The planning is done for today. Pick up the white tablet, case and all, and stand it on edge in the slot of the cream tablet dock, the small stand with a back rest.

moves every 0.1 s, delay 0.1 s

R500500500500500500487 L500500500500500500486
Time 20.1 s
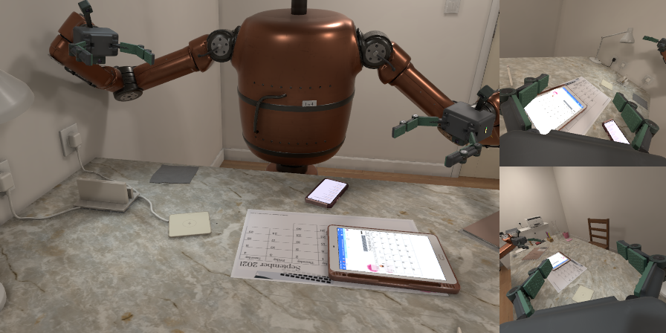C525 R429538481564517425426490434138e391579600 L594581453413524457454489588138e673603557

R506502496499499500500 L499499498
R516506488498498501500 L498497495502499499500
R529512478496497501500 L496495489504497498500
R540517470494496501500 L494493482506494497500
R548520465492495501500 L493494477507493496500
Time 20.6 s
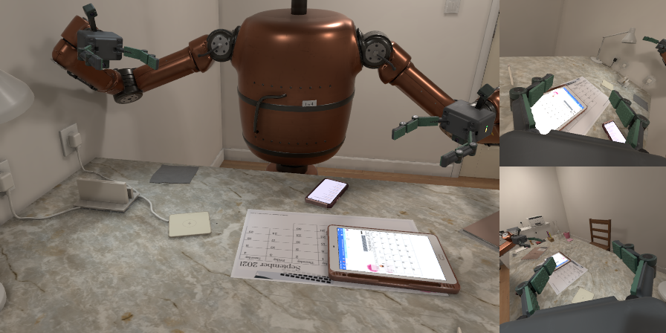C525 R434541476566516426427488432125e391580597 L593580451414526456452488587124e673602555

R553522462491494502500 L492496475507492495500
R555523461491494502500 L493499474508491495500
R556524461491494502500 L494501474508491494500
R556524462491494502500 L495503474508491494500
R557525463491494502500 L495505474508491494500
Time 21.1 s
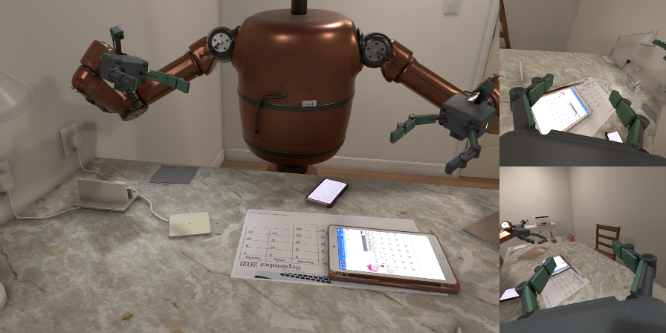C525 R455550460571509431434478429125e398590581 L590579441421537451442482579124e677591546

R557527464492495503500 L496509474508490494500
R558528466492496504500 L497512474507490494500
R555530470494498505500 L497514475507490493500
R553532475496500505500 L497517475507490493500
R546534482500503506500 L497519475507489493500
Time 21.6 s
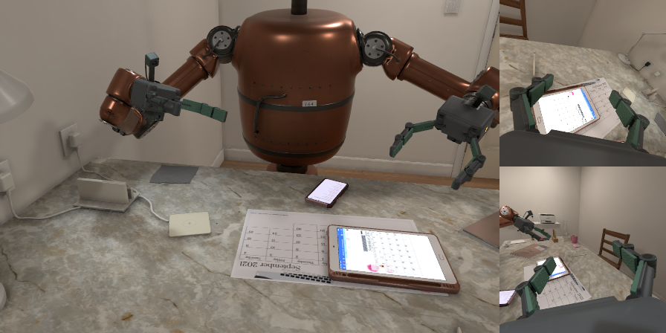C525 R478561446576506435440467427125e410600564 L588583430432549446430480569124e678581536

R540535488504506506500 L497521476506489493500
R532535495509510506500e491488498 L497522476506489493500
R524535501513513506500 L496523477506490492500
R517535505515515506500 L495524477506490492500
R512534508517515505500 L493525478505490492500
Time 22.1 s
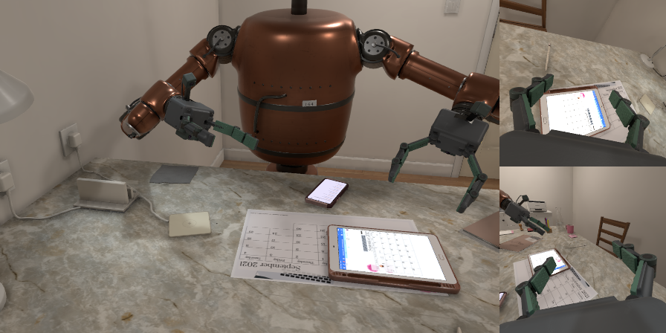C525 R493575442567518428435468431125e411599560 L587593420446561442419482556124e675575526

R510534509519515504500 L492526479505489492500
R510534509520515504500 L491526479505489492500
R511536509521516504500 L490526479505488492500
R513536509520516504500 L488526479505489493500
R516537509520516503500 L486526480504489493500
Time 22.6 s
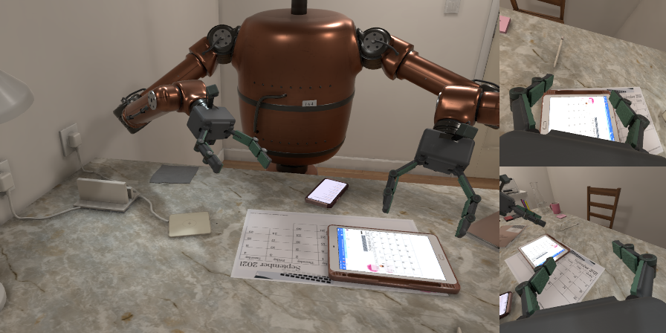C525 R498590446550541423422481440125e409593557 L583603411462570439410487542124e667575515

R519537510520516503500 L485525481504489493500
R523538511521516503500 L484524483503489493500
R526539511521515503500 L485524484503490493500
R528539512520515503500 L485524486503491494500
R529541511519514503500 L485524487503492494500
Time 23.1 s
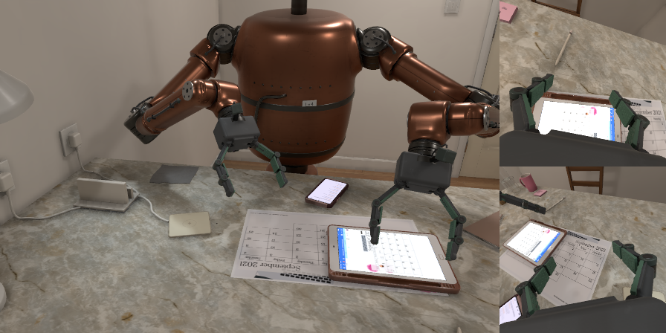C525 R507606449531563429411494455125e420597546 L577614403478576439404494527124e655577504

R528542511518512503500 L486524488502492495500
R526543510516511502500 L486523489502493495500
R520541508512508502500 L490521492501495497500
R514537506508505501500 L494516496501497498500
R506527503 L498511499
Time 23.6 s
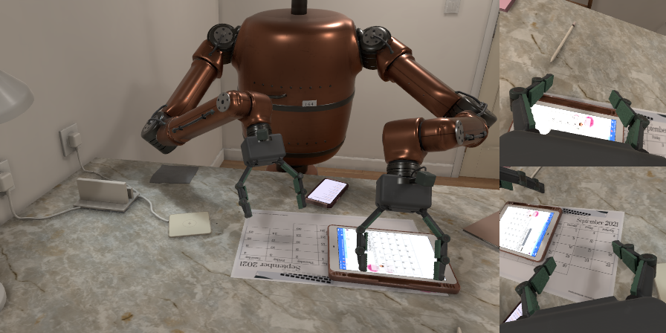C525 R517623453519578441405499469125e435602536 L572624399489579440402500518124e644580497

R503516502502501500500
hold
hold
hold
R500501500 L500500501
R500505500 L500504501
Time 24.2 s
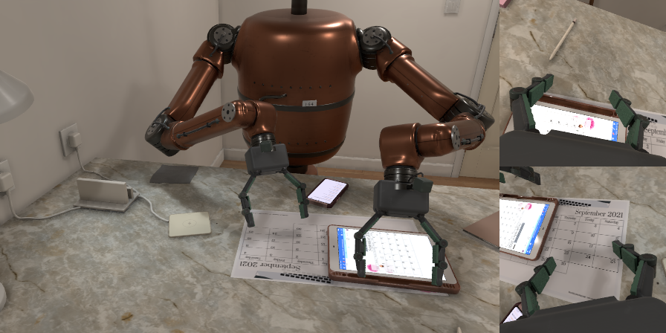C525 R518628454518580443404500471125e437604537 L571626399490579440401500517124e642581497

R500512500 L500510501
R500519501 L500518501
R500524501 L500522501
R500523500 L501520501
R499518500 L501514501
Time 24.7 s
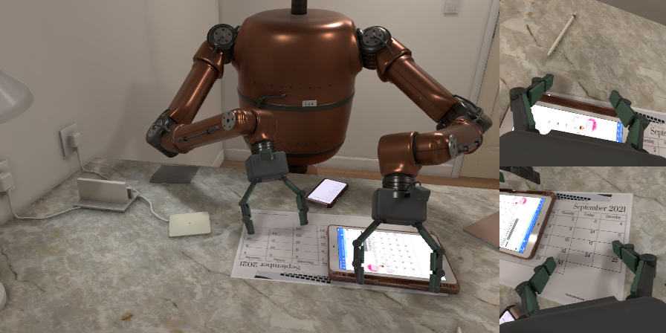C525 R518634454518580443404500471126e437606538 L571631399490579440401500517124e642583498

R499515501 L501508504
L501505509500501500500
L501503520500505500500
L502501531500508500500
R499514501502500500492 L502500543500513500500
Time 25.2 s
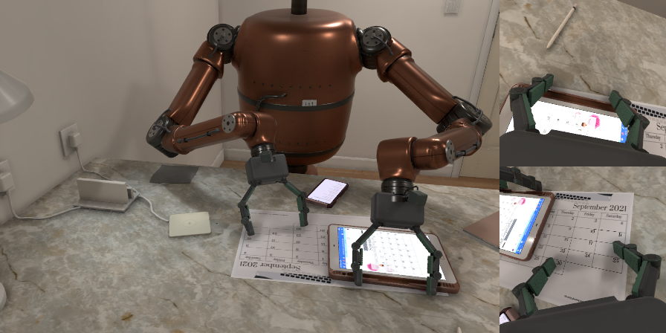C525 R518635453518579441404500470129e437607540 L572634403488579440402500520124e644585500

L503501552500515500500
L505501557500517500500
L507501558500516500500
L509501558501515500500
L511501558501513500500
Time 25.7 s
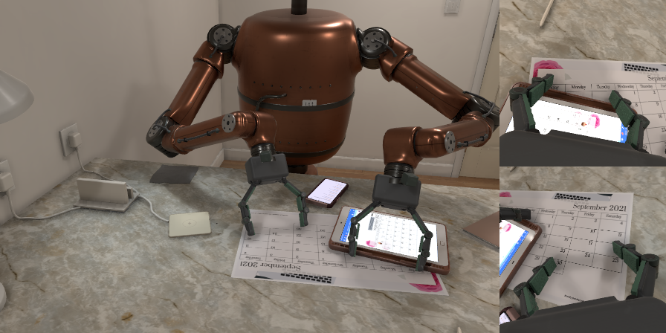C525 R518635454518579441404500470127e437607540 L574634424476578443408501539124e659584511

R499514501502500500505 L514501557501511500500
L518501557501509500500
L521501555501508500500
L524502554501507500500
L526502553501506500500
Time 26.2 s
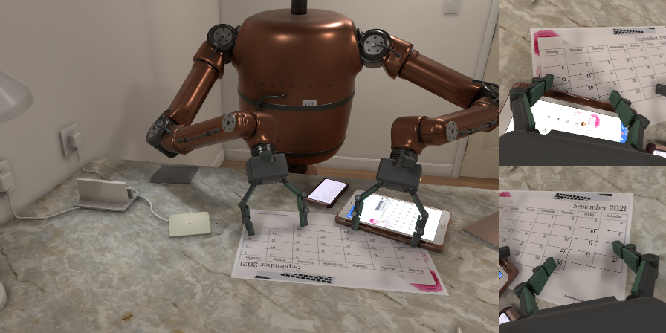C525 R518635454518579441404500470127e437607539 L581634448468579447415501552124e674577526

L528502552501506500500
L529502551501507501500
L529502549501508500500
L526502543501507500500
L520502534501506500500
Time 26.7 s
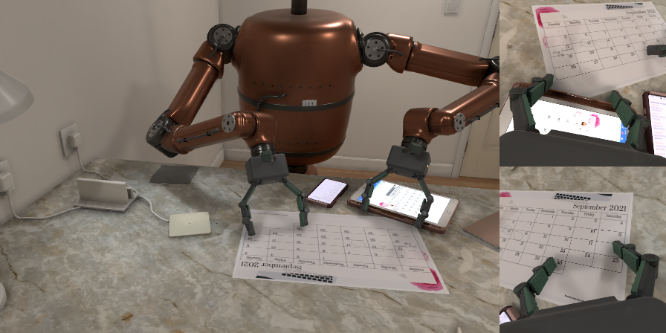C525 R519635454518579441405500470127e437607540 L592634468463578450420500560124e687561543

L512502520
L506501509
L502501502500501500500
hold
L501501499
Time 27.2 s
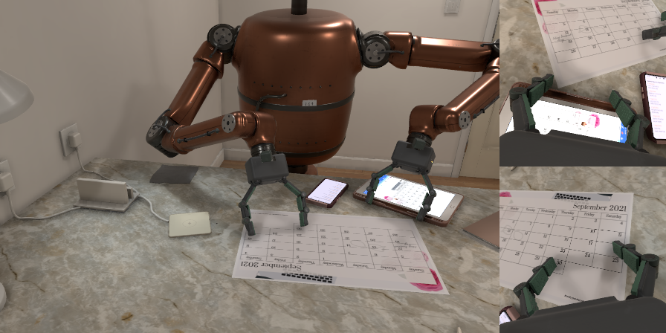C525 R519635454518579441405500470127e437607540 L596634476461579452423500563124e691549549

hold
hold
L504502504500501499500
L507502510500502499500
L512502519500505499500
L516502527501507499500
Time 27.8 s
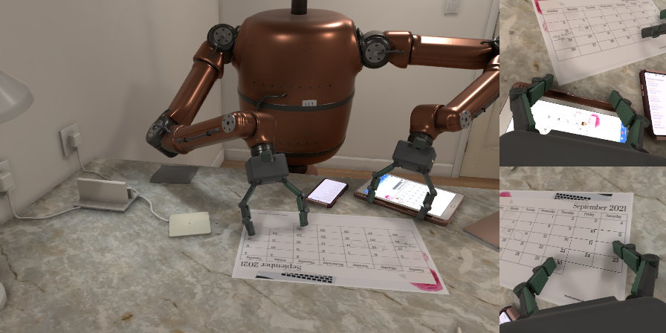C525 R519635454518579441405500470127e437607540 L597634477460579453423500564124e691547549

L519502532501508499500
L521502534501509499500
L521501533500509500500
L521501530500508500500
L518502524500507499500
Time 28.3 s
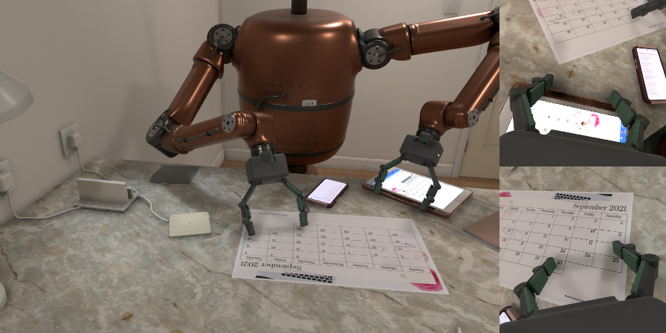C525 R519635454518579441405500470127e437607540 L605634490455578457431500572124e689524551

L513503518
L507502510500503499500
hold
hold
hold
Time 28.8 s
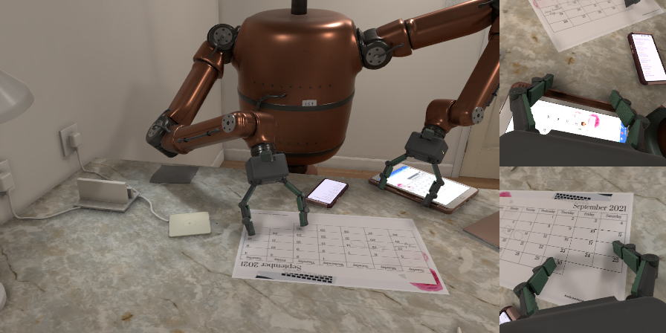C525 R519635454518579441405500470127e437607540 L609634496453579460435500576124e684512549

hold
R498505501502501500510 L500493500
R496495503 L501485500501500501500
R492484509504501498500e495497500 L504478504501499503500e471454485
R488470516505500495495 L507475510503497506500e462446481
R484463525507500492492 L511476518504495510500e461451482
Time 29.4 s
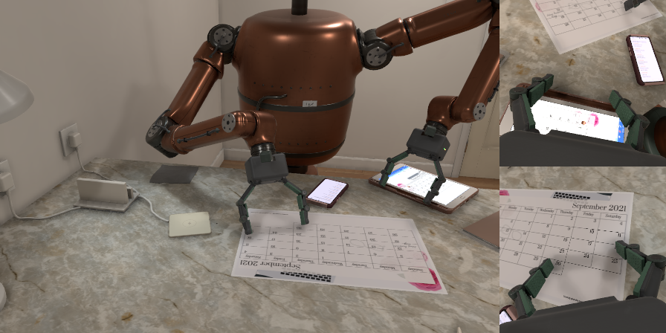C525 R518634454518580443405500470138e436606539 L610630496453579460435499576124e680504547

R481464531509500491500 L515478522505494513500
R476468535511500489500 L518482527507492517500
R472471538512500488500 L521485530508491519500
R469474540513500487500 L523488532509489520500
R467476541513500487500 L524489532509488520500
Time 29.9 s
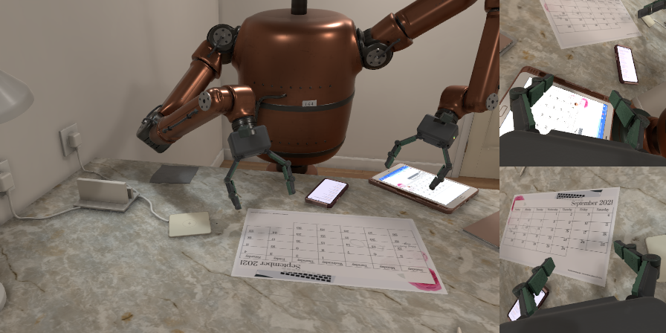C525 R510620466529583453406516471130e428604544 L616622505443573461430481568124e667488541

R466478542513501486500 L523489531508487520500
R464481542513502486500e475503539 L523489529508487520500
R464484542512503485500e477505543 L522490528508486520500
R463487542512503486500e478506547 L523490526508486520500
R463491544511503487500e479506552 L522491526507485519500
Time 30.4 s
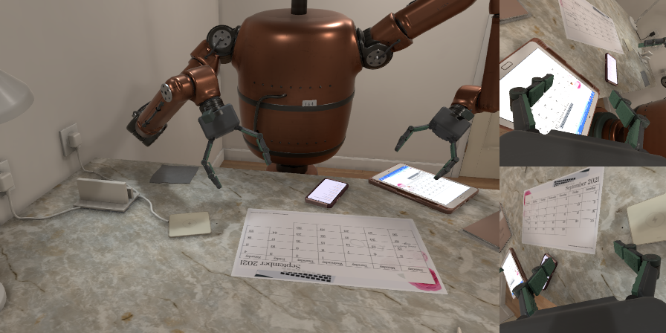C525 R496611483545583466411539478130e417604558 L625617516432560458428454552124e668490541

R464494545510503487500e482506556 L522492524507484518500
R465497547508504488500e485507561 L520494523506483518500
R467499548507504489500 L520495521506483518500
R469501549505504491500 L519496520505483518500
R471503550504504492500 L518497519505482517500
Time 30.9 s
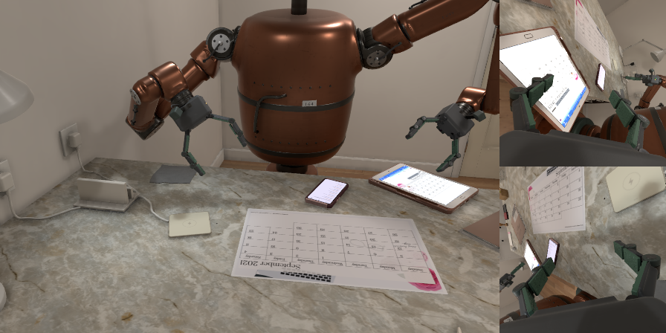C525 R482608502558577473419557488130e410607582 L634613526429547448433432530124e674497544

R473504552503504493500 L517499519504481517500
R475505552502503494500e507503574 L516500517503481517500
R476505552502503494500e512502572 L515503516502481516500
R478505550501503495500e517502569 L514505516502481516500
R481505544501503496500 L512508515501480515500
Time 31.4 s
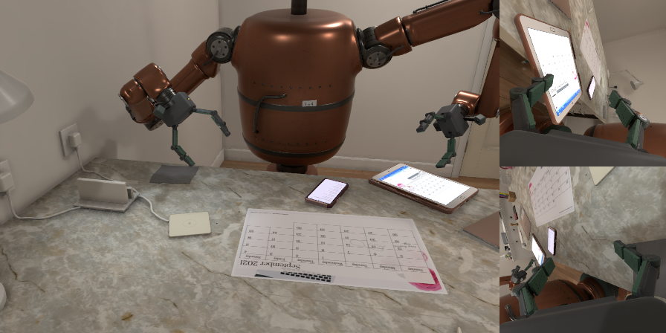C525 R471610522564572472424565495130e410609611 L642613533435534432446416510124e683508550

R485504536501502497500 L511510515500480515500
R491502523 L510513514499480515500
R496501512 L508515514499480515500
L506518514498480515500
L505521514497480515500
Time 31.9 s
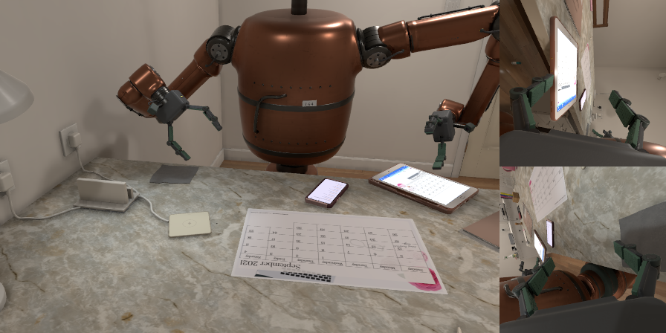C525 R465611535566569471427569497130e416608630 L646617539450522416465406497124e691524560

L503524514496480515500
L503528514495480514500
L501530514495481514500
L500530514495482513500
L499528513495484512500
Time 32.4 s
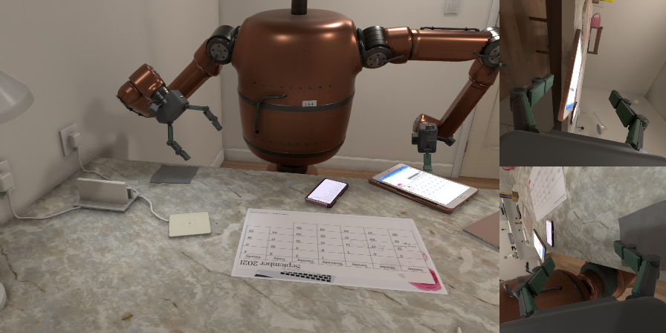C525 R465611536566569471427569498130e416608630 L648627545472508404487401496124e695546576

L498524511496486509500
L498517507497491506500
hold
hold
hold
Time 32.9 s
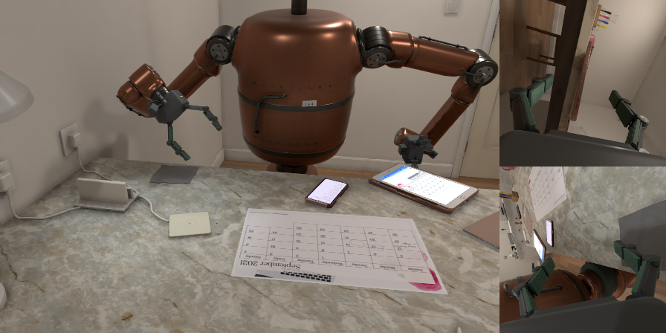C525 R465611536566569471427569498130e416608630 L647636549488500401500400500124e693562588

hold
L500499492500500500460
L499500484500500500460
L497500472500500500460
L496500466500500500460
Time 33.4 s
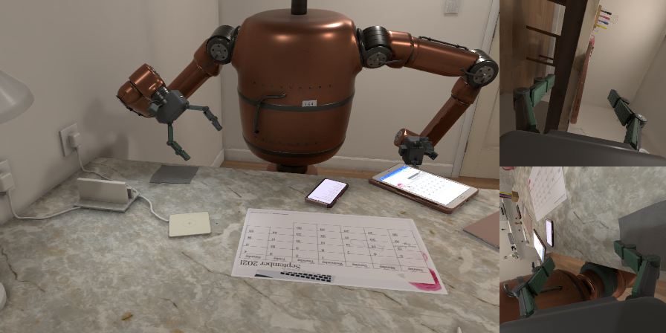C525 R465611536566569471427569498130e416608630 L647636546488500401500400500116e693562587

L496500461500500500460
L496500461500500500460
L496500465500500500460
L497500471500500500460
L498500482501500500460
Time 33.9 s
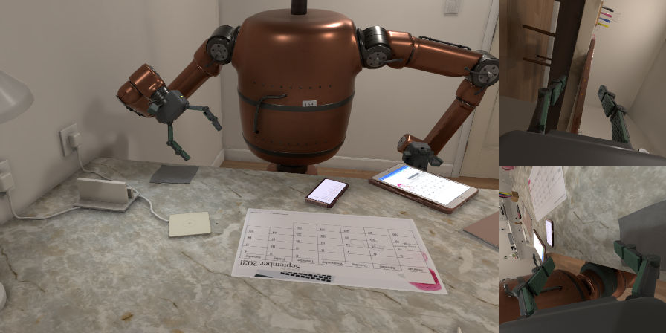C525 R465611536566569471427569498130e416608630 L645636531488499401500400501072e694561582

L499500491501500500460
L500500497501500500460
L500500500500500500460
L500499500500500500460
hold
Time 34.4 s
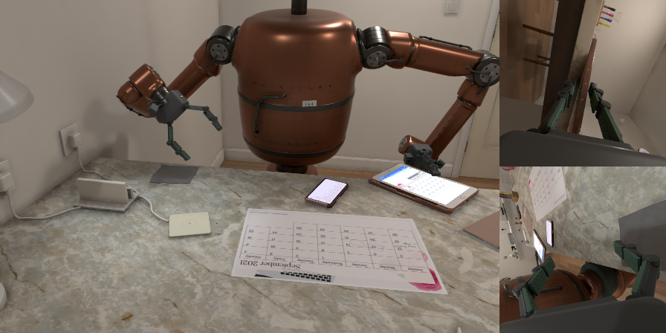C525 R465611536566569471427569498130e416608630 L645636527488500401500400500027e694561580

hold
L500500500
hold
hold
hold
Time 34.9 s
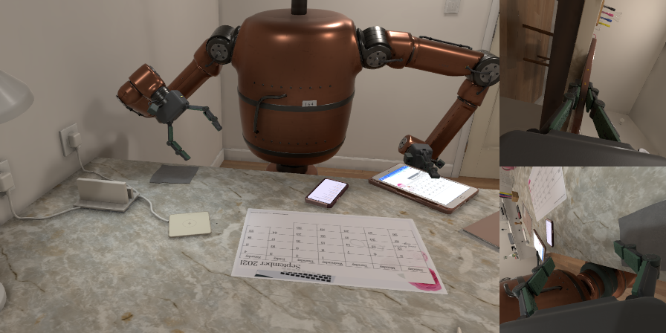C525 R465611536566569471427569498130e416608630 L645636527488500401500400500013e694561580

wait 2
L500494500
L500486500
L500476500
L499469500
L499469500
L499472500
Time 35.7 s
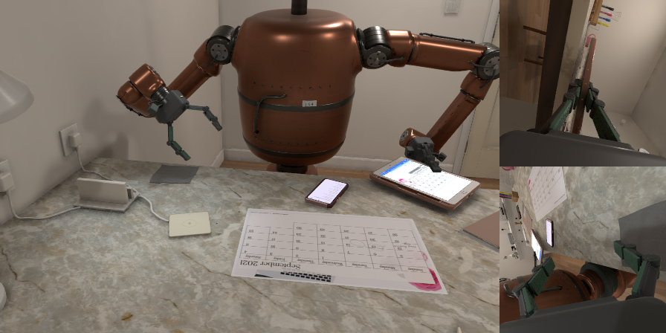C525 R465611536566569471427569498130e416608630 L645629527489502401499400498013e695555578

L500481500
hold
hold
hold
L500499500498500501500
hold
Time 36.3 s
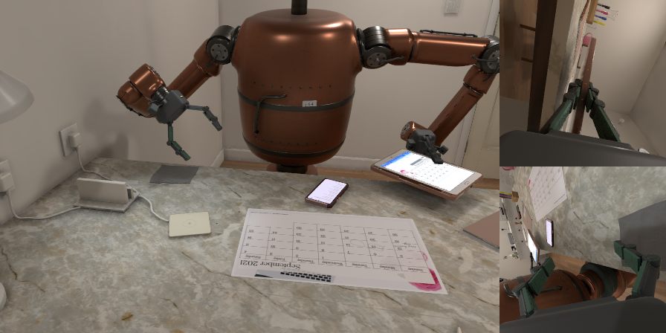C525 R465611536566569471427569498130e416608630 L645624527488502401499400499013e695549576

L494497496498502501500
L485494489498504499500
L472490479498507497500
L462487470498510495500
L453485464498512494500
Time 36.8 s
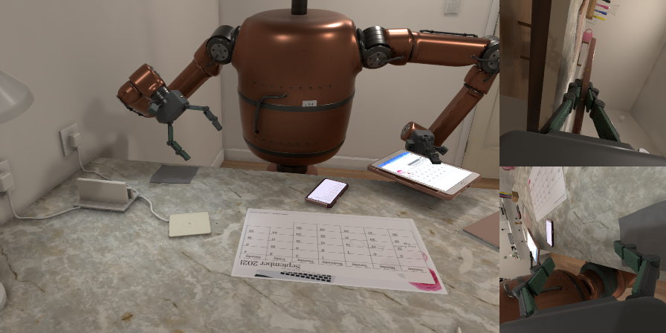C525 R465611536566569471427568498130e416608630 L641623525485501401497400499013e695549574

L448483461498514493500
L445482460498515492500
L444481460499515492500
L442481461499516492500
L441481463498516492500
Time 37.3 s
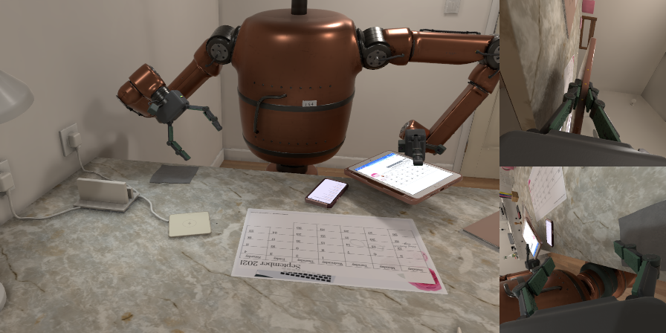C525 R465611536566569471427568498130e416608630 L621617509467504406485401501013e694545566

L441481464498517492500
L440480466497517493500
Re500500501 L440479467498517493500e496500477
L438479469497517493500
L438479471497518493500
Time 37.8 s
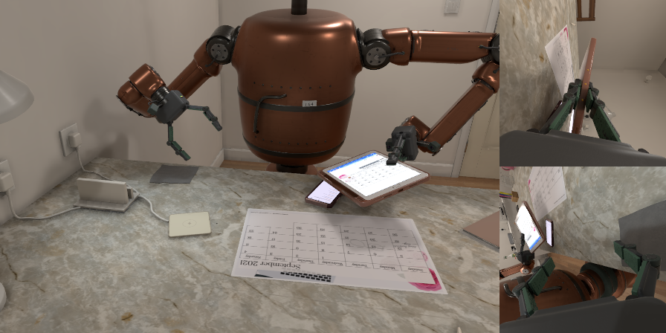C525 R465611536566569471427568498130e416608630 L597610495447509416473404507013e693543558

L437478473497518493500
L437477474497519493500
L436477476497519493500
L435476478496519494500
L435476480496519494500
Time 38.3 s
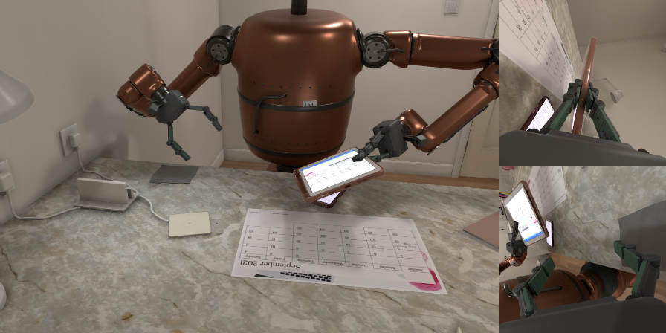C525 R465611536566569471427568498130e416608630 L571602483429515432463409518013e691548548

L435475483495520494500
L434474486495520494500
L432474489494521494500
L432473491494521495500
L431473493494521494500
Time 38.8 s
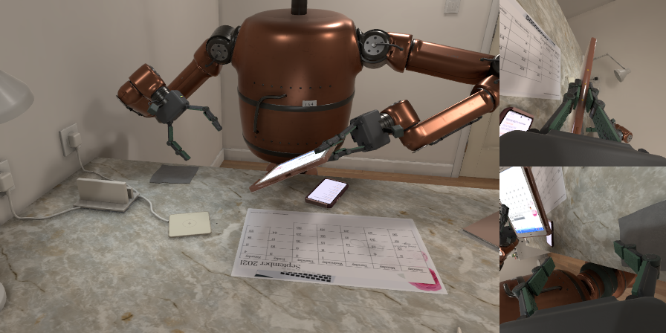C525 R465611536566569471427568498130e416608630 L545593476414521453460415534013e683558531

L431472496494521495500
L431472498493521494500
L432473501492522494500
L433473503491521494500
L433474505491521495500
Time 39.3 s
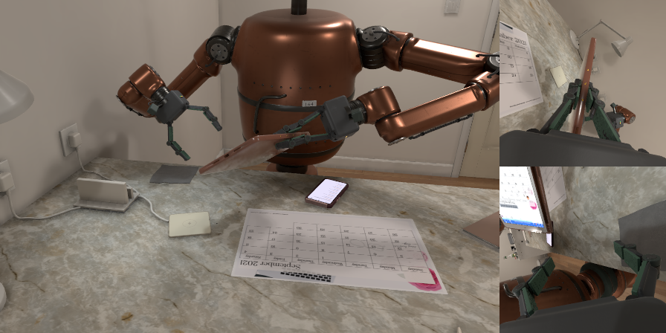C525 R465611536566569471427568498130e416608630 L518583475406527479465423554013e664551504

L432474507491520495500
L432475509490520495500
L433475511489520495500
L434477512488519496500
L434479513488519496500
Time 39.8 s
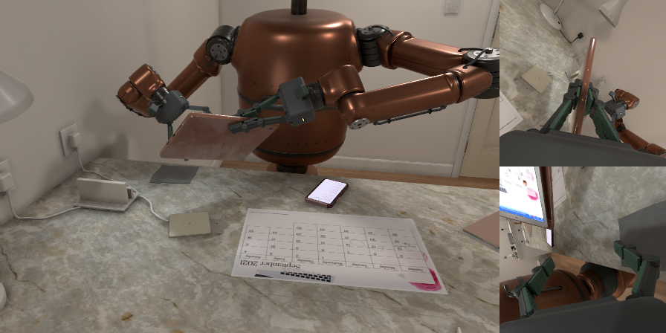C525 R465611536566569471427568498130e416608630 L490574477407536503478435573013e639546486

L433481514487518496500
L433483515486517495500
L433484515486516495500
L433487515485514495500
L433490514484514495500
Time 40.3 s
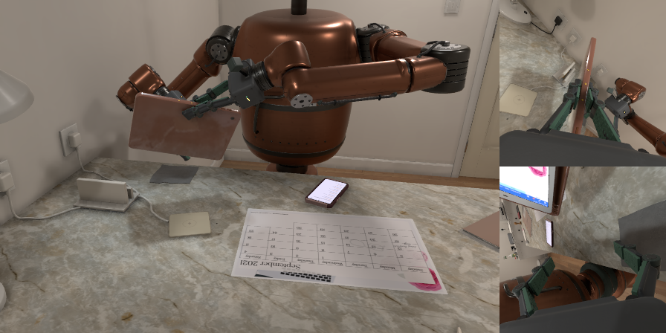C525 R465611536566569471427568498130e416608630 L463567483413546520495452588013e607541477

L432492513483512495500
L432494513483511495500
L432496512483510494500
L432498511482509494500
L432499509482508493500
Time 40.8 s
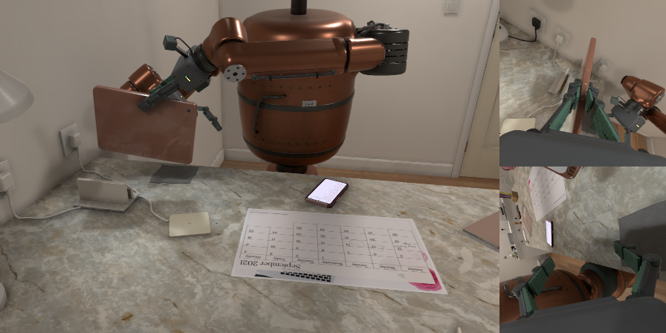C525 R465611536566569471427568498130e416608630 L435565489423559523509474596013e573533481

L434500508482506494500
L440501506484505494500
L449501504485503496500
L463501501489502497500
L479499500
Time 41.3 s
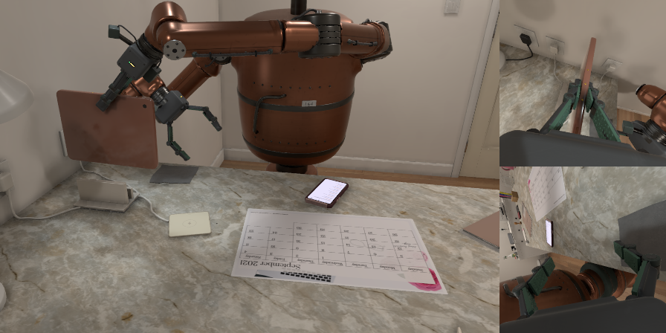C525 R465611536566569471427568498130e416608630 L409566493432572516518495598013e540527498

L492498498
hold
hold
hold
hold
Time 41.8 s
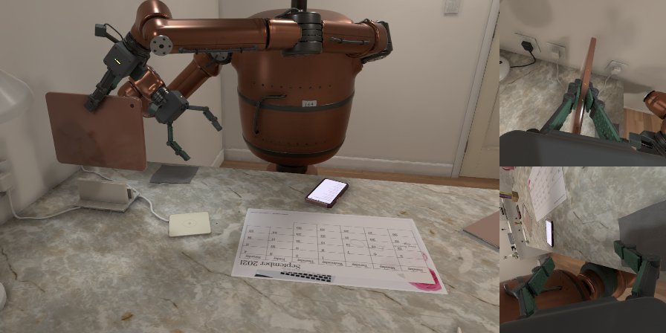C525 R465611536566569471427569498130e416608630 L403566493433573512519501598013e532527505

hold
L502497500501500500500
L502497500
hold
L502497501500500500500
hold
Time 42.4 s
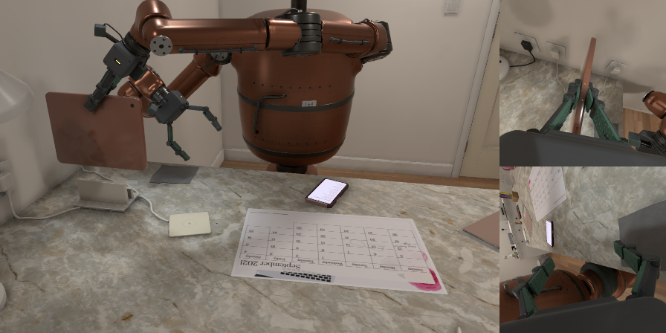C525 R465611536566569471427569498130e416608630 L403566493433573513519500598013e532527505

hold
hold
L502505499
L502512499
L503522497
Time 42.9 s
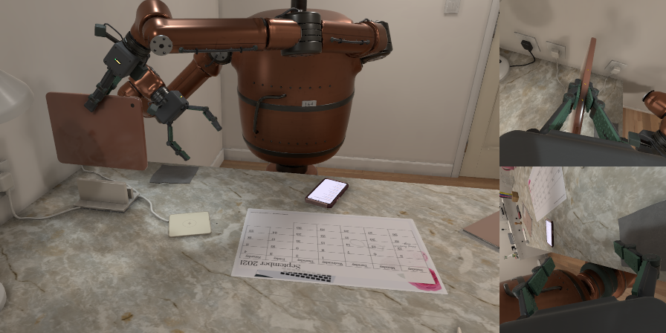C525 R465611536566569471427569498130e416608630 L404567493433573513519500598013e532527505

L503527496
L502524493
L501519492
L500513492
L500512492
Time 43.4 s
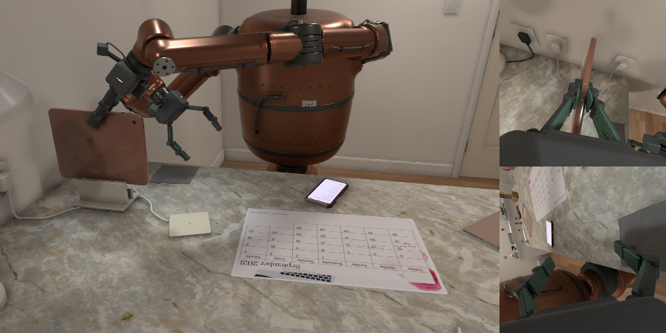C525 R465611536566569471427569498130e416608630 L404577491433573513519500598013e533533503

L500515494
L500518497
L501520498499500500500
L501520498500500500500
L501517498501500500500
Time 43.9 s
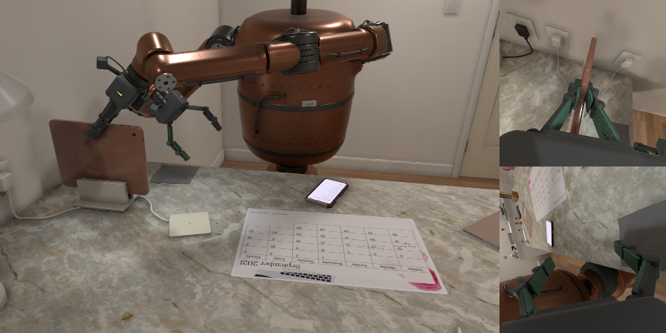C525 R465611536566569471427569498130e416608630 L404585489434574514518498598013e532538504

L501514498
L501510499501501500500
L501506499
L501502499
hold
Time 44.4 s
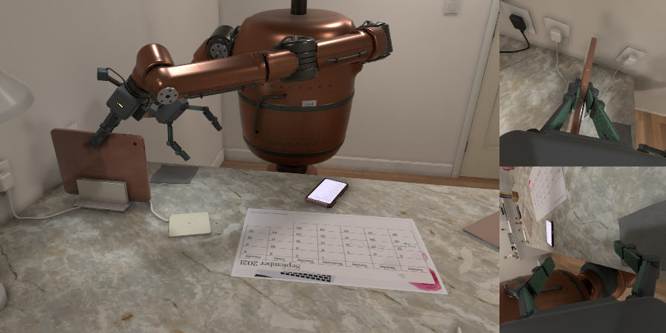C525 R465611536566569471427569498130e416608630 L404590489434573516519496598013e530542506

R500500500
hold
hold
L501498500
hold
L501498500500500500500
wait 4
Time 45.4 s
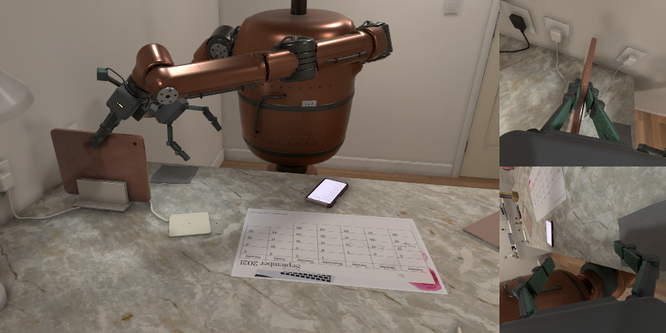C525 R465611536566569471427569498130e416608630 L404590489434573516518496598013e530543506

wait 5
L501499500500500500540
L501499500500500500540
L501499500500500500540
L501500501500500500540
L500501501500500500536
hold
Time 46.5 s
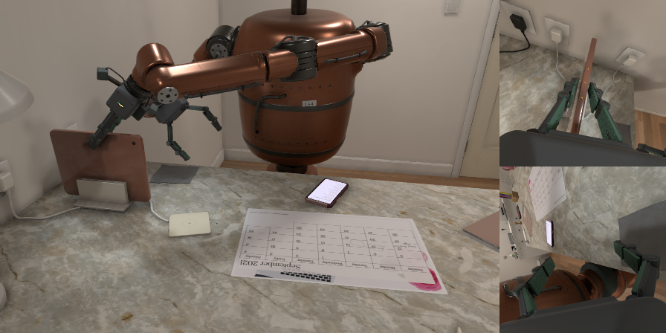C525 R465611536566569471427569498130e416608630 L404589489434573516518496598033e530542506

hold
hold
L501499500
hold
hold
L505495499
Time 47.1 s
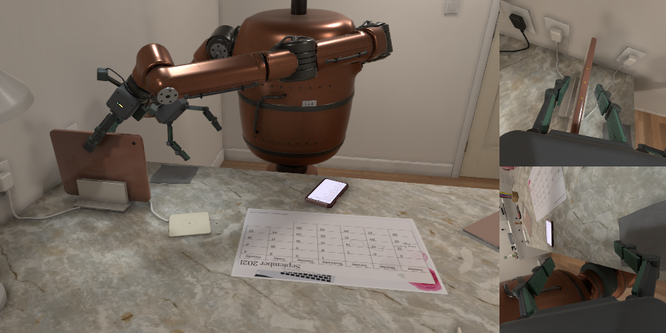C525 R465611536566569471427569498130e416608630 L404590489434573516518496598060e530542506

L509490498
L517480496
L522472495
L527464494500501500500
L528462494500501500500
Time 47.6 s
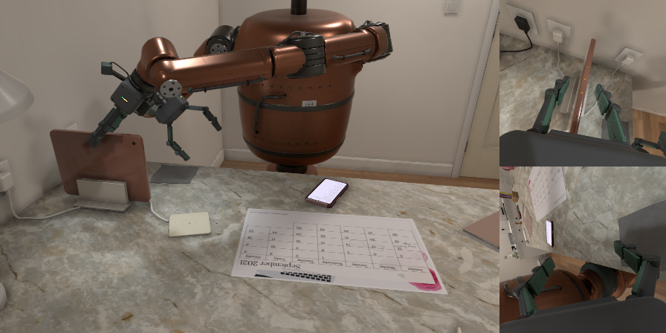C525 R465611536566569471427569498130e416608630 L408585488434573515518496598060e536539500

L529461494
L528462494
L524467495
L520473496
L512483498
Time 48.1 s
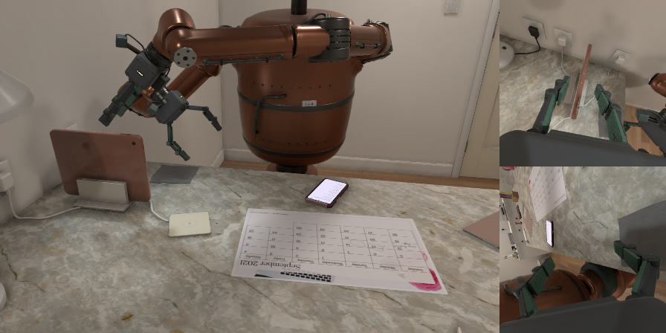C525 R465611536566569471427569498130e416608630 L419570485434573515518496598060e548528492

hold
hold
L501499500
hold
hold
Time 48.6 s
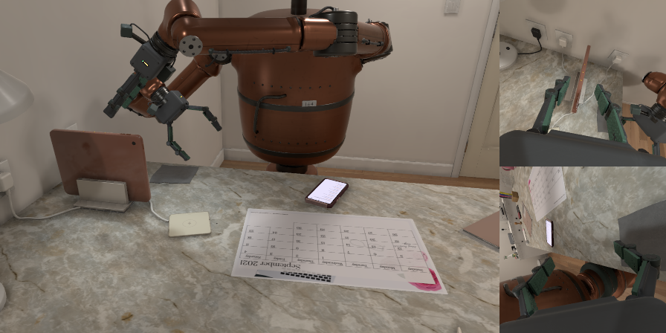C525 R465611536566569471427569498130e416608630 L422565484434573516519496598060e551526491

hold
hold
hold
hold
hold
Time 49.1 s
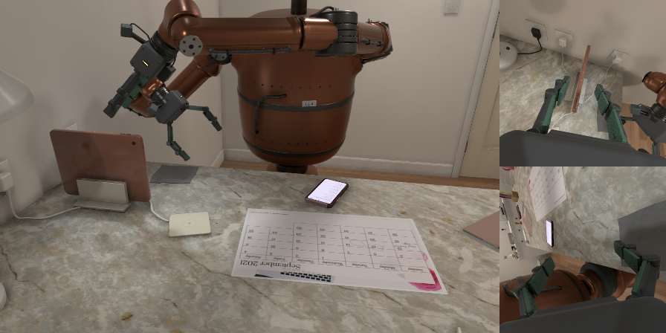C525 R465611536566569471427569498130e416608630 L422565484434573516519496598060e551526491

done
